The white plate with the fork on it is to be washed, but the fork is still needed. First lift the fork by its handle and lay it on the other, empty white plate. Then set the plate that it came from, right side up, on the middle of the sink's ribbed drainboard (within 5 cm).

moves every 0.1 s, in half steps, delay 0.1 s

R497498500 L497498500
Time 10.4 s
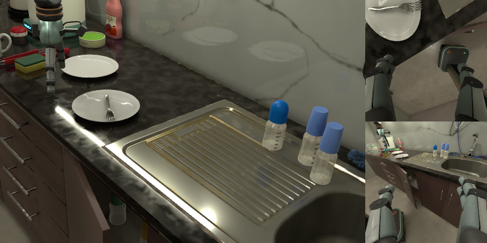C531 R495618306520525595598500479126t500425646i512574647m488574647e417569278 L425620505500600500513500401126t500575645i512426647m488426647e357521517

hold
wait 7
L498496501t500499500i500501500m500501500
L503494508500506500500t500491500i500509500m500509500
L509494516499514498500t500488500i500512500m500512500
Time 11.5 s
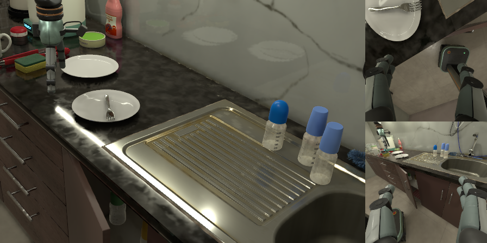C531 R495618306520525595598500479126t500425646i512574647m488574647e417569278 L426620505500600500513500401126t500574646i512427647m488427647e357522516

L518494524499522498500t500489500i500511500m500511500
L522490531499528498500t500492500i500511500m500511500
L525490531499534498500t500494500i500511500m500511500
L525490534500538497500t500494500i500511500m500511500
L525490531500538497500t500494500i500511500m500511500
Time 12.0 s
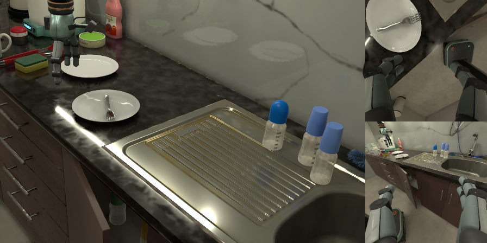C531 R495618306520525595598500479126t500425646i512574647m488574647e417569278 L431618512501600498490499401095t500558646i512446647m488446647e355532514

L522488531500538497500t500493500i500511496m500511496
L521490529499538498500t500492499i500511491m500511491
L521490529499540498500t500492500i500513485m500513485
L521490529500540497500t500491496i500511488m500511488
L521490529500540497500t500491493i500511493m500511493
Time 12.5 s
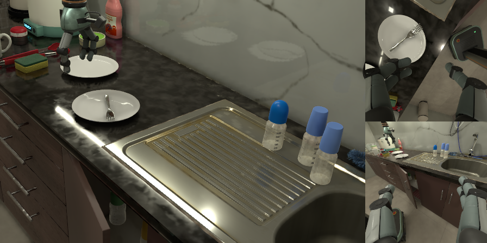C531 R495618306520525595598500479126t500425646i512574647m488574647e417569278 L438616520502600497456498410064t500547646i512466635m488466635e359542510

L520490528499540498500t500491489i500510497m500510497
L520490528499540498500t500488487i500506499m500506499
L520490528500538497500t500490491i500505500m500505500
L521490529500538497500t500492495i500504500m500504500
L522488531498540497500t500494499
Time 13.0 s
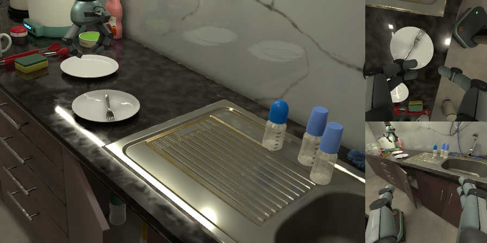C531 R495618306520525595598500479126t500425646i512574647m488574647e417569278 L444614528502600496428499430035t500530630i512478631m488478631e365548508

L521488532499540498500t500495500i500502500m500502500
L522488534500540497500i500500499m500500499
L525488534500538497500t500495499i500502499m500502499
L525488534500536497500t500497500i500501500m500501500
L522488531500530497500t500498499i500502500m500502500
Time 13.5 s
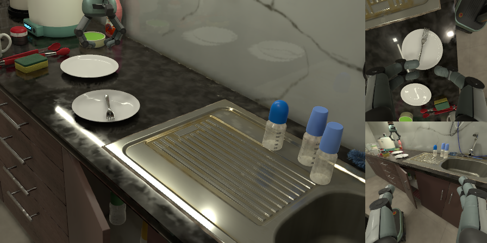C531 R495618306520525595598500479126t500425646i512574647m488574647e417569278 L450611537502600493409499459025t500523629i512480630m488480630e376552505

L516490526500522500500t500495498i500505499m500505499
L511490519500516500500t500499500i500501500m500501500
L506494508t500500501i500498501m500498501
hold
hold
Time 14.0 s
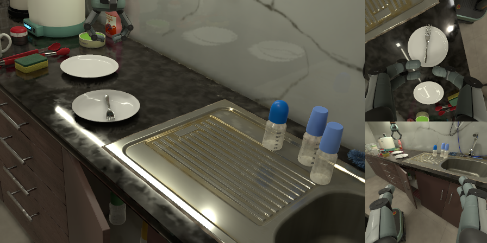C531 R495618306520525595598500479126t500425646i512574647m488574647e417569278 L454610542502600492403500474021t500520629i512482630m488482630e386552503

hold
L497498500
L497498500
L494496499
hold
hold
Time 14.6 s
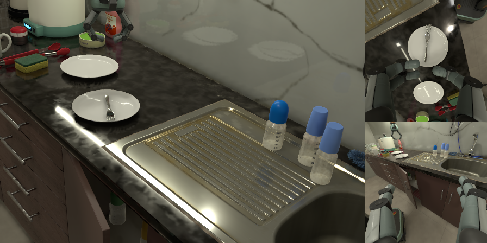C531 R495618306520525595598500479126t500425646i512574647m488574647e417569278 L454610542502600493404500474023t500520629i512481631m488481631e385552503

hold
R497500500 L499500498
R497510500e504510502 L499508498e503512498
R499522498e504524502 L499522498e503524498
R499534498e503538500 L497534500e502538499
R499542498e504542502 L497542500e503544498
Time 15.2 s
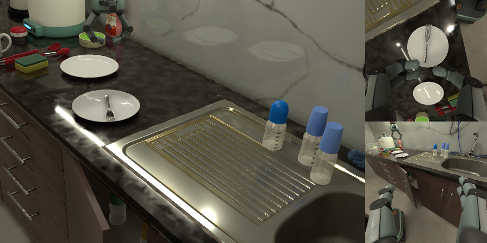C531 R495621306520525595598500479126t500425646i512574647m488574647e417571278 L454612542502600493404500474023t500520629i512481631m488481631e385554503

R497552500e510544507 L497552500e505550496
R498552501e510542507 L499552498e505548496
R498546501e508542504 L499546498e503546498
R497542500e504542502 L498540497e502544499
R497542500e504542502 L496542498500502500500e502544499
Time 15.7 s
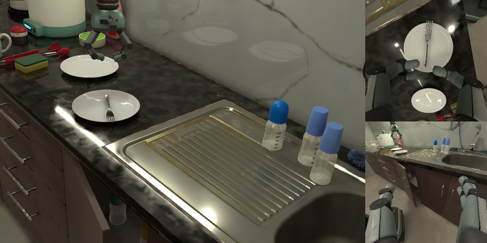C531 R495633306520525595598500479126t500425646i512574647m488574647e418582279 L454625542502600492404500474023t500520629i512481631m488481631e386566503

R497540500e503542500 L497538500e502544499
R499538498e503542500 L497540500e504544499
R499542498e503544500 L499540498e502544499
R499542498e503544500 L499542498e502546499
R497544500e504544502 L499544498e502546499
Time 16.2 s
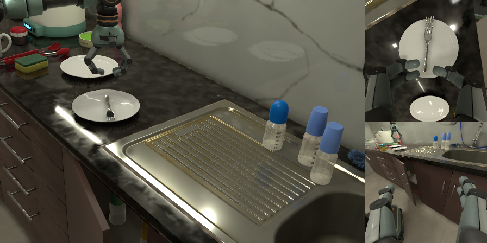C531 R495644306520525595598500479126t500425646i512574647m488574647e419593279 L454636542502600492403500474023t500520629i512481631m488481631e386577503

R497542500e501542502 L497542500e502544499
R497542500e501544502 L497542500e502544499
R497542500e501544502 L497540500e502544499
R497538500e500542500 L499538498e502542499
R497538500e500542500 L499538498e502544499
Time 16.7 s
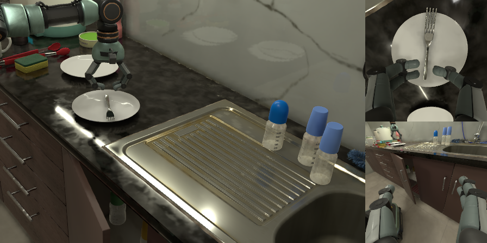C531 R495656306520525595598500479126t500425646i512574647m488574647e418604279 L454647542502600492403500474023t500520629i512481631m488481631e386588503

R499532498e495542496 L499532498e501540502
R499522498e494536495 L497522500e500532503
hold
R497500500
hold
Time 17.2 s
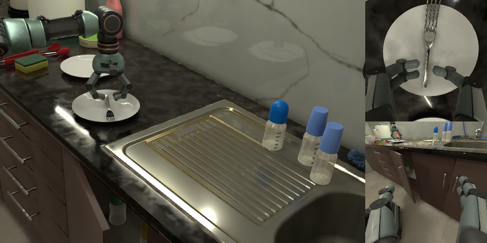C531 R495663306520525595598500479126t500425646i512574647m488574647e417614278 L454655542502600492403500474023t500520629i512481631m488481631e385597503

hold
hold
hold
L497502500
L497504500
L496506501502500499500
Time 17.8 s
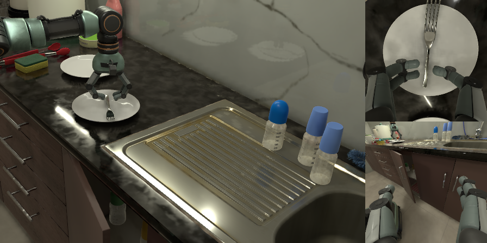C531 R495663306520525595598500479126t500425646i512574647m488574647e417613278 L454655542502600492403500474023t500520629i512481631m488481631e385597503

L496508501503502500500
L496508501
L496510501
L496508501503502500500
L497510500
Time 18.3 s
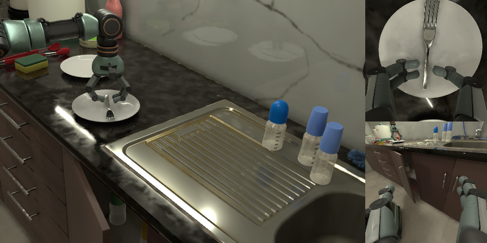C531 R495663306520525595598500479126t500425646i512574647m488574647e417613278 L453657542502600494403500475023t500520629i512481631m488481631e385598503

L497510500
L497510500
L497508500
L497508500
L497508500
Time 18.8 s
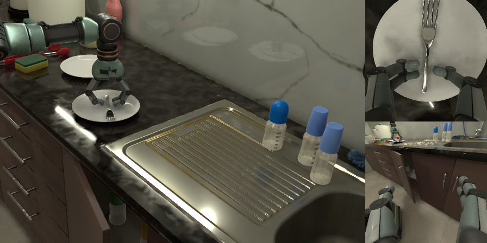C531 R495663306520525595598500479126t500425646i512574647m488574647e417613278 L453660543501600495403500476023t500520629i512481631m488481631e386599502

L497510500
L497510500
L499508498
L497496500
hold
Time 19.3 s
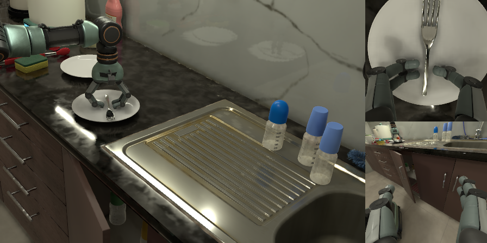C531 R495663306520525595598500479126t500425646i512574647m488574647e417613278 L453662543501600495403500476022t500520629i512481631m488481630e386599501

hold
hold
L498498497
hold
L499496498
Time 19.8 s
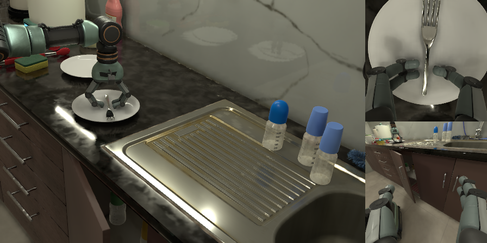C531 R495663306520525595598500479126t500425646i512574647m488574647e417613278 L453662543501600495403500476023t500521629i512481631m488481631e386599501

L499494498
L499492498t500495500i500505500m500505500
L497494500
Lt500495500i500505500m500505500
Lt500497500i500505500m500505500
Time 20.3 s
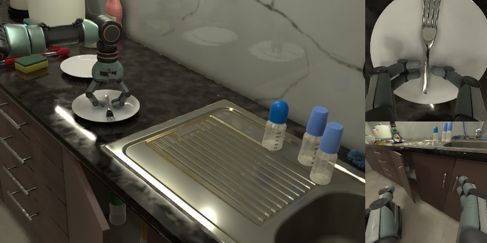C531 R495663306520525595598500479126t500425646i512574647m488574647e417613278 L453661543501600495403500476016t500517629i512484631m488484631e386599502

Lt500497500i500505500m500505500
Lt500497500i500505500m500505500
Lt500497500i500505500m500505500
Lt500499500i500505500m500502500
Lt500500499i500501499
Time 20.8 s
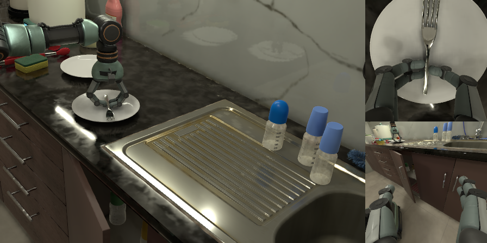C531 R495663306520525595598500479126t500425646i512574647m488574647e417613278 L453661543501600495403500476006t500513630i512490631m488490631e386599502

Lt500497498i500502498m500503498
Lt500493496i500504497m500506497
Lt500491495i500506496m500507496
hold
L499494498t500492496i500507496m500508496
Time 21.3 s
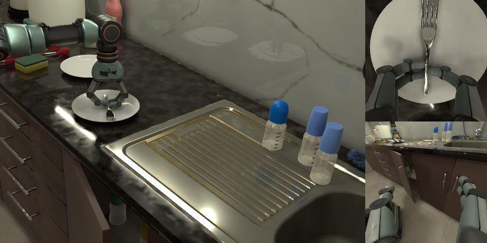C531 R495663306520525595598500479126t500425646i512574647m488574647e417613278 L453661543501600495403500476003t500512629i512492630m488491631e386599502

hold
L497494500
hold
L497498500
Lt500496498i500504498m500505498
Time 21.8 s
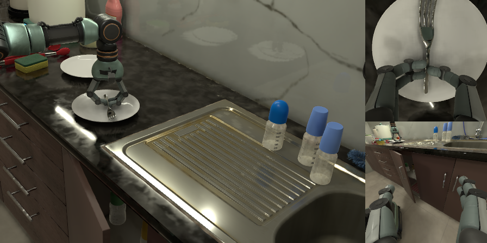C531 R495663306520525595598500479126t500425646i512574647m488574647e417613278 L453660543501600495403500476001t500510628i512493630m488493630e386599502

L497498500t500498499i500502499m500502498
L498490501t500499500i500502500m500502499
L497476502
L495462506502502499500i500502499
L493454510504510499500t500497499i500503499
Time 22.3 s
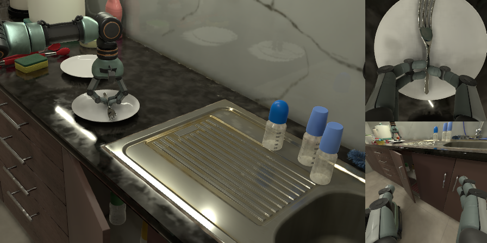C531 R495663306520525595598500479126t500425646i512574647m488574647e417613278 L453658543501600495403500476002t500511629i512493631m488493630e385598502

L492452516508520501500m500502499
L489454523511530502500
L489460530514534502500t500496498
L486466532514536502500
L485474533514536502500
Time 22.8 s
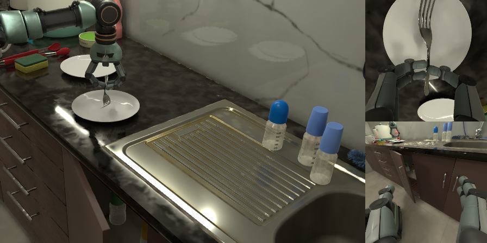C531 R495663306520525595598500479126t500425646i512574647m488574647e417613278 L451647548500600503400500495001t500511630i512494630m488493630e383594506

L484480536516536501500
L486486535516538501500
L485488533516538501500
L486492532514536502500
L486494532514536502500
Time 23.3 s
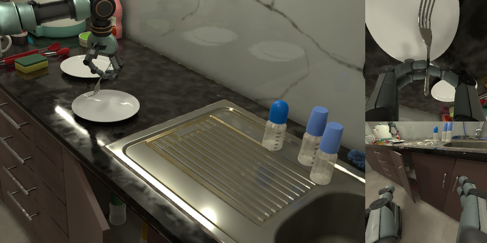C531 R495663306520525595598500479126t500425646i512574647m488574647e417613278 L448643558501599516404497528001t500511630i512494630m488493630e378590509

L485496533516536501500
L485496533516536501500
L485498531516538501500
L487498529516538501500
L485498531516536501500
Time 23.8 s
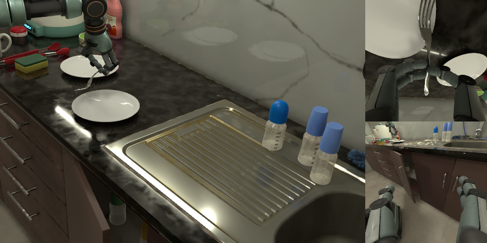C531 R495663306520525595598500479126t500425646i512574647m488574647e417613278 L445642567507596527418490557001t500511630i512494630m488493630e371585511

L485498533515536504500
L486498532514536509500
L486498532514536512500
L487498529514534512500
L487498529515534514500t500496496m500502500
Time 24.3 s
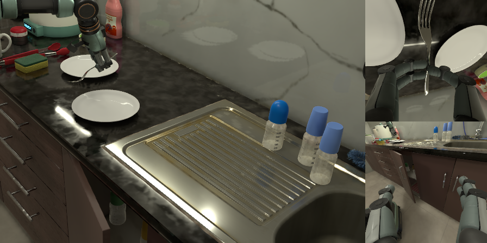C531 R495663306520525595598500479126t500425646i512574647m488574647e417613278 L442643576512592536442477578001t500511630i512494630m488493630e367581513

L486496532516534516500
L486498532513534515500
L486498535513534515500
L484500536513534515500
L484500536515534514500
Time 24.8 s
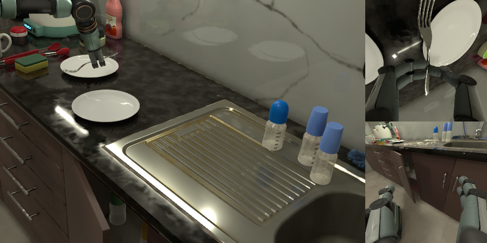C531 R495663306520525595598500479126t500425646i512574647m488574647e417613278 L439643584512589544471461587001t500511630i512494630m488493631e367581513

L484502536515536514500
L484502536515534514500
L484506539515534514500
L483510542515534514500
L483514542513534515500
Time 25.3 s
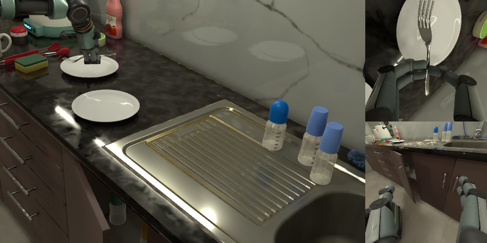C531 R495663306520525595598500479126t500425646i512574647m488574647e417613278 L436644595516585550504448586001t500511630i512494630m488493631e367582513

L484514539512530513500
L486518535510522510500
L487522529
L491520519503504500500
L494510509
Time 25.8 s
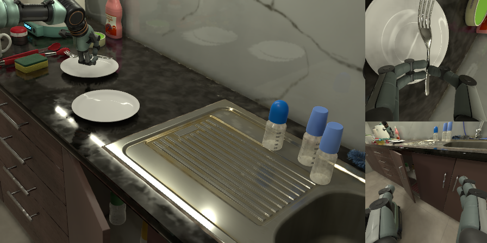C531 R495663306520525595598500479126t500425646i512574647m488574647e417613278 L432649605519582554527443578001t500511630i512493630m488493631e373586511

hold
hold
hold
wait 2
L499496496
hold
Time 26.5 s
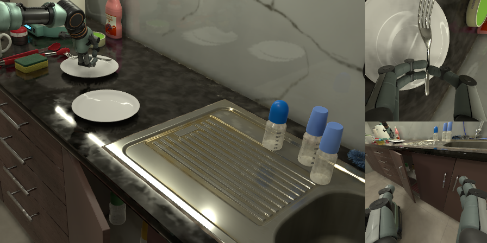C531 R495663306520525595598500479126t500425646i512574647m488574647e417613278 L432651606520582554528442577001t500511630i512493630m488493631e375587511

hold
hold
L495506494498500501500
L492518489497500502500
L491524487494500502500
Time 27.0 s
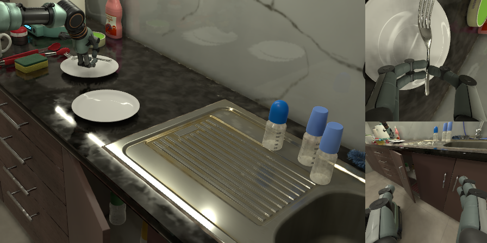C531 R495663306520525595598500479126t500425646i512574647m488574647e417613278 L431652605519582553528443577001t500511630i512493630m488493631e375587511

L493524493
L496518495
L499516496498500501500t500496497i500501500m500501500
L498508497t500499499
L499500498t500501500i500499500m500499500
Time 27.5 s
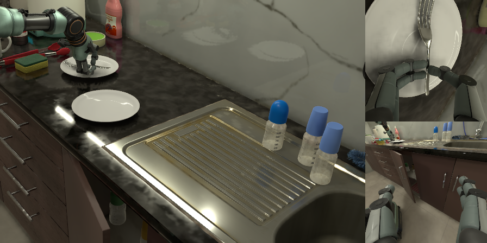C531 R495663306520525595598500479126t500425646i512574647m488574647e417613278 L431658604519584551528446579001t500511630i512493631m488493631e377589509

Lt500502500i500498500m500498500
Lt500504500i500496500m500496500
Lt500505500i500495500m500495500
Lt500508500i500489500m500489500
Lt500506500
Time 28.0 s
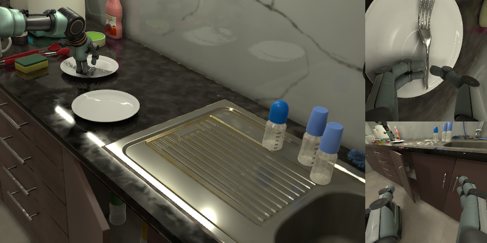C531 R495663306520525595598500479126t500425646i512574647m488574647e417613278 L431658604518584551528446579010t500516630i512489630m488489631e378589509

Lt500503500
hold
Li500498500
Li500498500m500498500
hold
L496496498i500498501m500497501
L496494498
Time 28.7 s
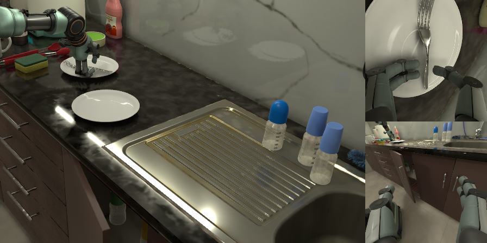C531 R495663306520525595598500479126t500425646i512574647m488574647e417613278 L431657604518584551528446579022t500521630i512481630m488481630e378589509

L499492498
L499490498i500501500
Lm500500499
Lm500501500
Lm500501500
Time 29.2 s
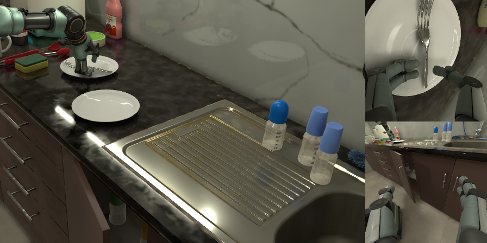C531 R495663306520525595598500479126t500425646i512574647m488574647e417613278 L430656604518584551528446579023t500521630i512481631m488480631e377589510

Lm500501500
L499494498
L499482496
L500466493
L505452479
L513444463
L526450437496498501500
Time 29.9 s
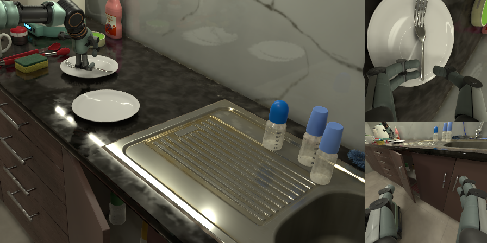C531 R495663306520525595598500479126t500425646i512574647m488574647e417613278 L432649602518584551528446579023t500521630i512481631m488480631e372586511

L538462416493496500500
L546478403490496503500
L547490402490496503500
L548496399487496502500
L544496397487496502500
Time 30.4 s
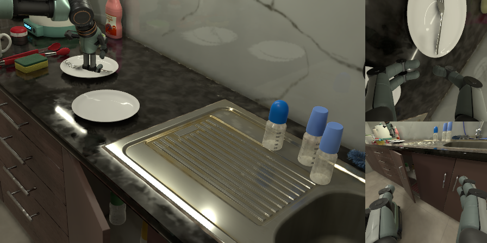C531 R495663306520525595598500479126t500425646i512574647m488574647e417613278 L442643580515587546527451583023t500521630i512481631m488480631e365580514

L536496395487494502500
L528496391485494503500
L514496393485494503500
L506498392488494504500
L496500392490492503500
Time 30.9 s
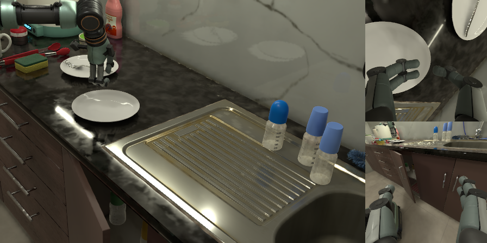C531 R495663306520525595598500479126t500425646i512574647m488574647e417613278 L450643552511593536523462590023t500521630i512481631m488480631e366586511

L492504390490492503500
L488512391490492503500
L491522395491492504500
L492532414492492503500
L496540429494494502500
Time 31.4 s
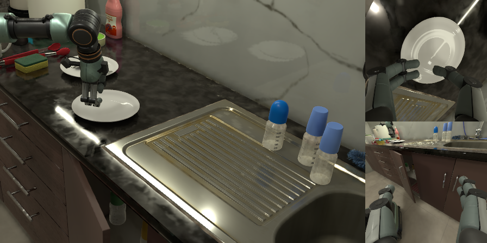C531 R495663306520525595598500479126t500425646i512574647m488574647e417613278 L448647525506595530518470594023t500521630i512481631m488480631e365593508

L495536452
L498528470
L497516485
hold
hold
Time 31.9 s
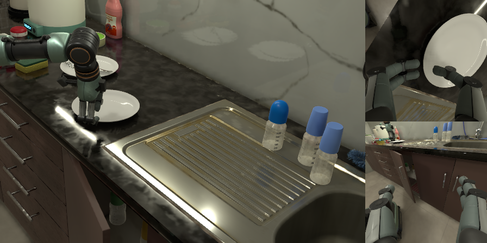C531 R495663306520525595598500479126t500425646i512574647m488574647e417613278 L448654515505596528516472595023t500521630i512481631m488480631e366605500

hold
hold
hold
L498500501
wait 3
L497504502
L497510502
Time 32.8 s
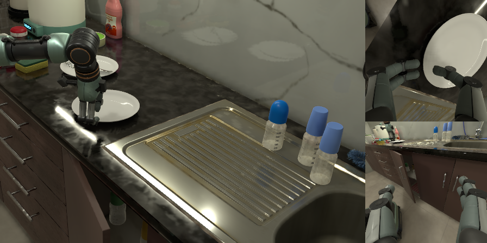C531 R495663306520525595598500479126t500425646i512574647m488574647e417613278 L448654516505596528516472595023t500521630i512481631m488480631e366605499

L495518504
L496520505
L497524507
L499522508
L498518511
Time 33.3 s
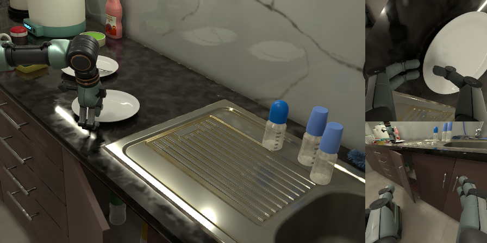C531 R495663306520525595598500479126t500425646i512574647m488574647e417613278 L448660517505596528516472595023t500521630i512481631m488480631e365607498

L499510516
L501504519
L502500520t500496500i500504500m500504500
L500498517t500495500i500505500m500505500
L499498513i500505500m500505500
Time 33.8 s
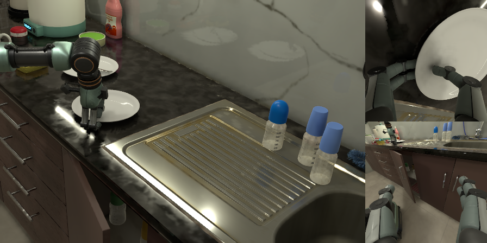C531 R495663306520525595598500479126t500425646i512574647m488574647e417613278 L448662521505596528516472595020t500519630i512482631m488482631e366607498

Lt500497500i500500499m500505500
Lt500497500m500499500
L498500497t500497500
L498500494t500496499i500499500
L497500492t500496499
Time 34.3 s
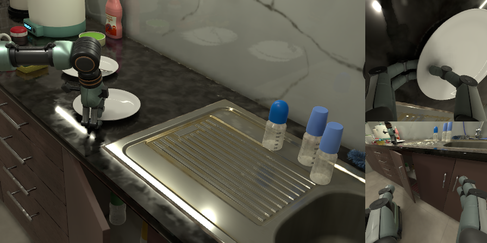C531 R495663306520525595598500479126t500425646i512574647m488574647e417613278 L448662523505596528516472594013t500514630i512483630m488484631e366607498

Lt500498497i500502499m500504498
Lt500499498
Lt500499498i500503499m500504499
L497500500t500497499
Lt500497498
Lt500496498i500502500m500503499
L498496501506500498500t500495497i500503499m500504498
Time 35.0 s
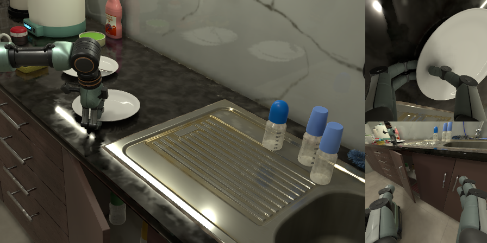C531 R495663306520525595598500479126t500425646i512574647m488574647e417613278 L448662521505596528516472595010t500513629i512485630m488486630e366607498

L498492501512500496500
L497492500518500497500t500495497i500504499m500505498
L497492500519500496500t500494497i500504499
L499492498522500496500t500494496m500505498
L499492498524500495500t500493496i500504499m500505499
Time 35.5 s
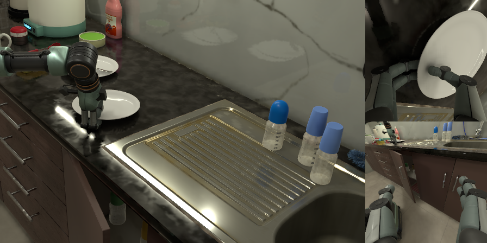C531 R495663306520525595598500479126t500425646i512574647m488574647e417613278 L448661522507592539515460590007t500511629i512487629m488487629e364609496

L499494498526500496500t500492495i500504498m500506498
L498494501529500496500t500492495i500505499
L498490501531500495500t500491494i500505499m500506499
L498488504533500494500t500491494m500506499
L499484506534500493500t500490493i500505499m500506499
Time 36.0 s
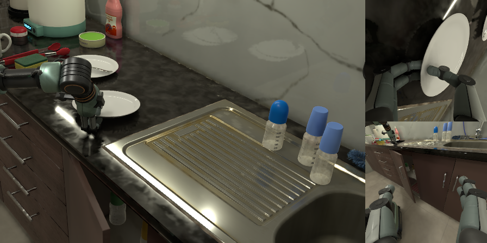C531 R495663306520525595598500479126t500425646i512574647m488574647e417613278 L448659523510579561513438578003t500510629i512490628m488490628e363617487

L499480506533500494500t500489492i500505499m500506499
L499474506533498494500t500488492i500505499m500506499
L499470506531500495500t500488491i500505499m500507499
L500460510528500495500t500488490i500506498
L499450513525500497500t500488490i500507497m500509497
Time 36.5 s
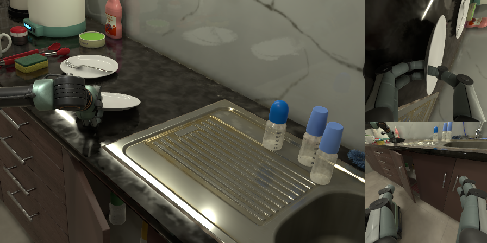C531 R495663306520525595598500479126t500425646i512574647m488574647e417613278 L449653525514558580510419557000t500507629i512491629m488492629e361624476

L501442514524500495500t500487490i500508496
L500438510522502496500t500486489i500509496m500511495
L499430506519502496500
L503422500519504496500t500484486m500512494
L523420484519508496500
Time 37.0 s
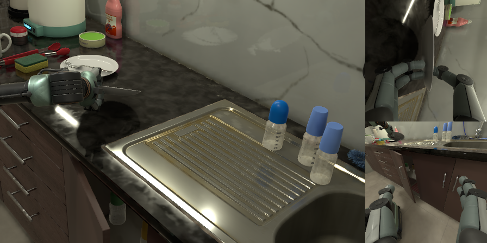C531 R495663306520525595598500479126t500425646i512574647m488574647e417613278 L449637527516542589508409542001t500508631i512490630m488491631e361624476

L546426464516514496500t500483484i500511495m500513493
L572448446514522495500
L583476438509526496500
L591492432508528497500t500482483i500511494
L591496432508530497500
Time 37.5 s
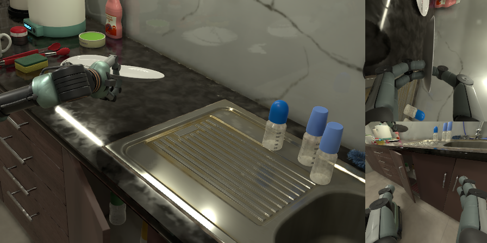C531 R495663306520525595598500479126t500425646i512574647m488574647e417613278 L465625516532532589510405531000t500508631i512490630m488491631e369629464

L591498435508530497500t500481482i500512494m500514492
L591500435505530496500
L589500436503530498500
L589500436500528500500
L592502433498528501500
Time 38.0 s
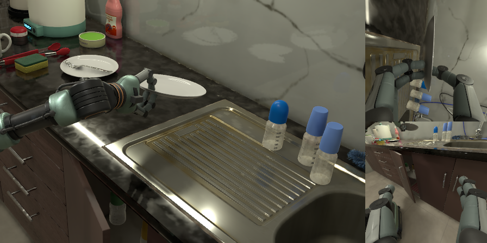C531 R495663306520525595598500479126t500425646i512574647m488574647e417613278 L490625499554529579516404524000t500508631i512490630m488491630e382632444

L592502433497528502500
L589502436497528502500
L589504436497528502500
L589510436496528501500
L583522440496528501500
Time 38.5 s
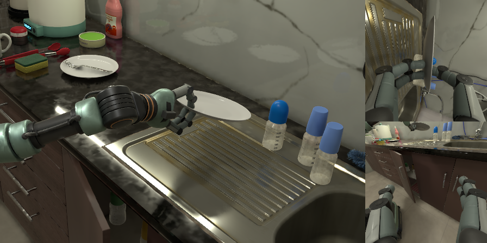C531 R495663306520525595598500479126t500425646i512574647m488574647e417613278 L514627482570533564525406522000t500508630i512490630m488491630e396629435

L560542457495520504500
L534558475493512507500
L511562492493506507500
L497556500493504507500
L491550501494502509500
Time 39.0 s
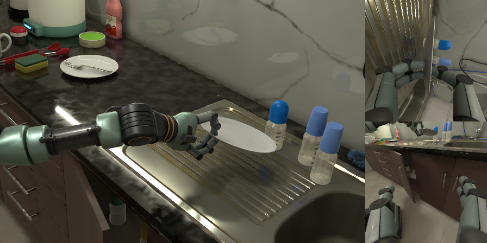C531 R495663306520525595598500479126t500425646i512574647m488574647e417613278 L526639473575540552533408523000t500507630i512490630m488491630e403625433

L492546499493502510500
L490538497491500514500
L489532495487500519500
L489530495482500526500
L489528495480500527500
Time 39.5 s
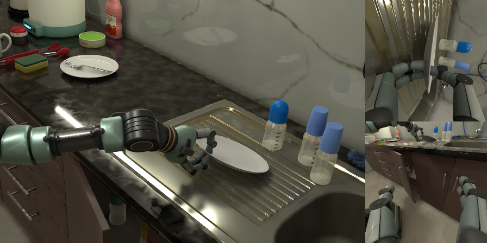C531 R495663305520525595598500479126t500425646i512574647m488574647e417613278 L524651472569555547545416531000t500506630i512490630m488491630e404625435

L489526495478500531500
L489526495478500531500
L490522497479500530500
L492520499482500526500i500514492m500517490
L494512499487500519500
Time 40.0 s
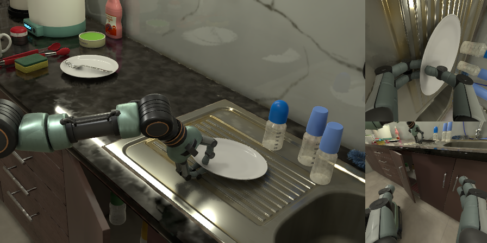C531 R495663306520525595598500479126t500425646i512574647m488574647e417613278 L522658470552578536564437544001t500506628i512488632m488488632e412620440

L496508501491500514500t500487490i500513493m500514492
L498502501494500509500t500495497i500505498m500506497
L501496504t500501500i500500499m500500499
L505490506t500502500i500499499m500498499
L507488507t500501500i500500499m500500499
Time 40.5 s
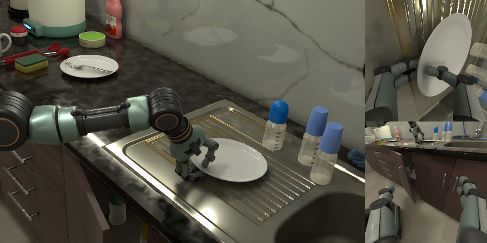C531 R495663306520525595598500479126t500425646i512574647m488574647e417613278 L522660470545584531569445548004t500507628i512486633m488487633e417617442

L509486509t500502500i500499499m500499499
L509486509t500506500i500496499m500496499
L505486506t500515501i500487498m500488498
L501486504t500506501i500494498m500495498
L500480503t500510502i500489498m500490498
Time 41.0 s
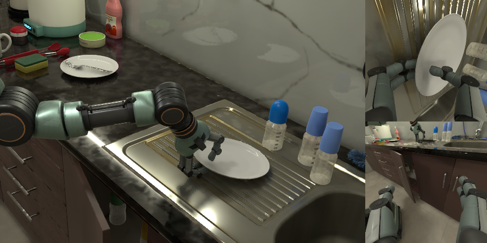C531 R495663306520525595598500479126t500425646i512574647m488574647e417613278 L524657472545584531569446548022t500518629i512478631m488478632e419615444

L501476504t500505500i500494498m500495497
L501478504t500512501i500490500m500487497
L501482504t500505500i500499501m500494499
L502486503t500510502i500493507m500487504
L502486503t500506502i500497504m500498502
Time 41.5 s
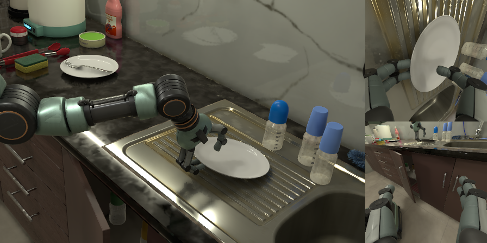C531 R495663306520525595598500479126t500425646i512574647m488574647e417613278 L525653473545584531569446548044t500528630i512468631m488466629e420614444

L501488504t500508506i500488513m500493512
L500488503t500514513i500486513m500493514
Lt500521512i500475509m500484512
L498494501t500526508m500475506
Lt500528503i500479499m500472501
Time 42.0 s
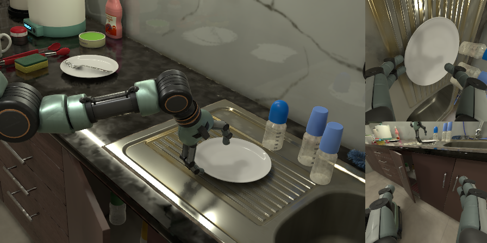C531 R495663306520525595598500479126t500425646i512574647m488574647e417613278 L526651473545584531569445548088t500550644i512442648m488447646e421613445

Lt500519501m500485500
Lt500510499i500492499m500495499
hold
hold
L480496490
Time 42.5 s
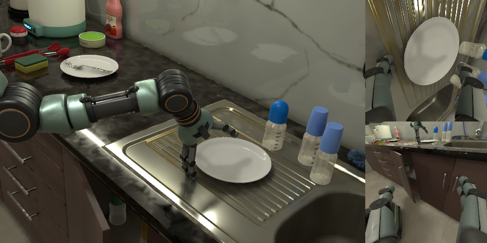C531 R495663306520525595598500479126t500425646i512574647m488574647e417613278 L526651473545584531569445548126t500574646i512426647m488426647e421613445

L465492479t500501500
L453480470
L451464469
L451446469
L457436474
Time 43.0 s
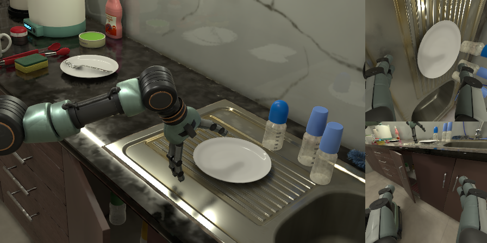C531 R495663306520525595598500479126t500425646i512574647m488574647e417613278 L517645467545584531569445548126t500575646i512426647m488426647e415618440

L465436479
L471444484
L479458488
L487472492
L493486497
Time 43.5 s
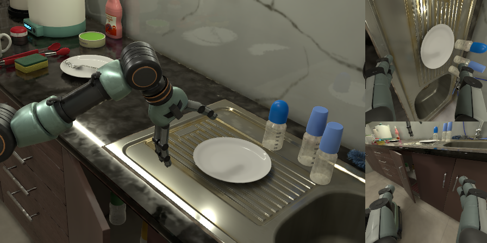C531 R495663305520525595598500479126t500425646i512574647m488574647e417613278 L509632462545584531569445548126t500575646i512426647m488426647e413620435

hold
hold
hold
hold
hold
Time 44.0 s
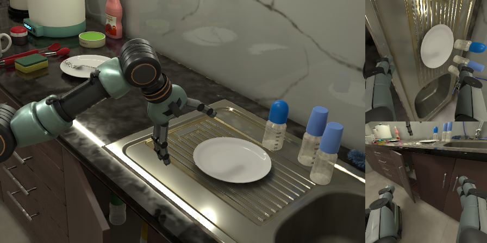C531 R495663306520525595598500479126t500425646i512574647m488574647e417613278 L509631461545584531569446548126t500575646i512426647m488426647e413620434

hold
hold
hold
hold
hold
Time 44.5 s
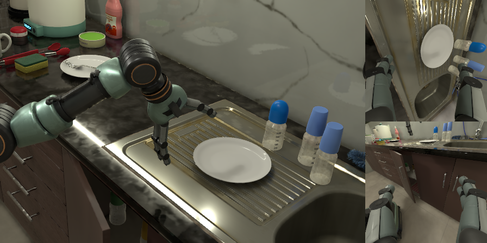C531 R495663306520525595598500479126t500425646i512574647m488574647e417613278 L509631461545584531569446548126t500575646i512426647m488426647e413620434

done
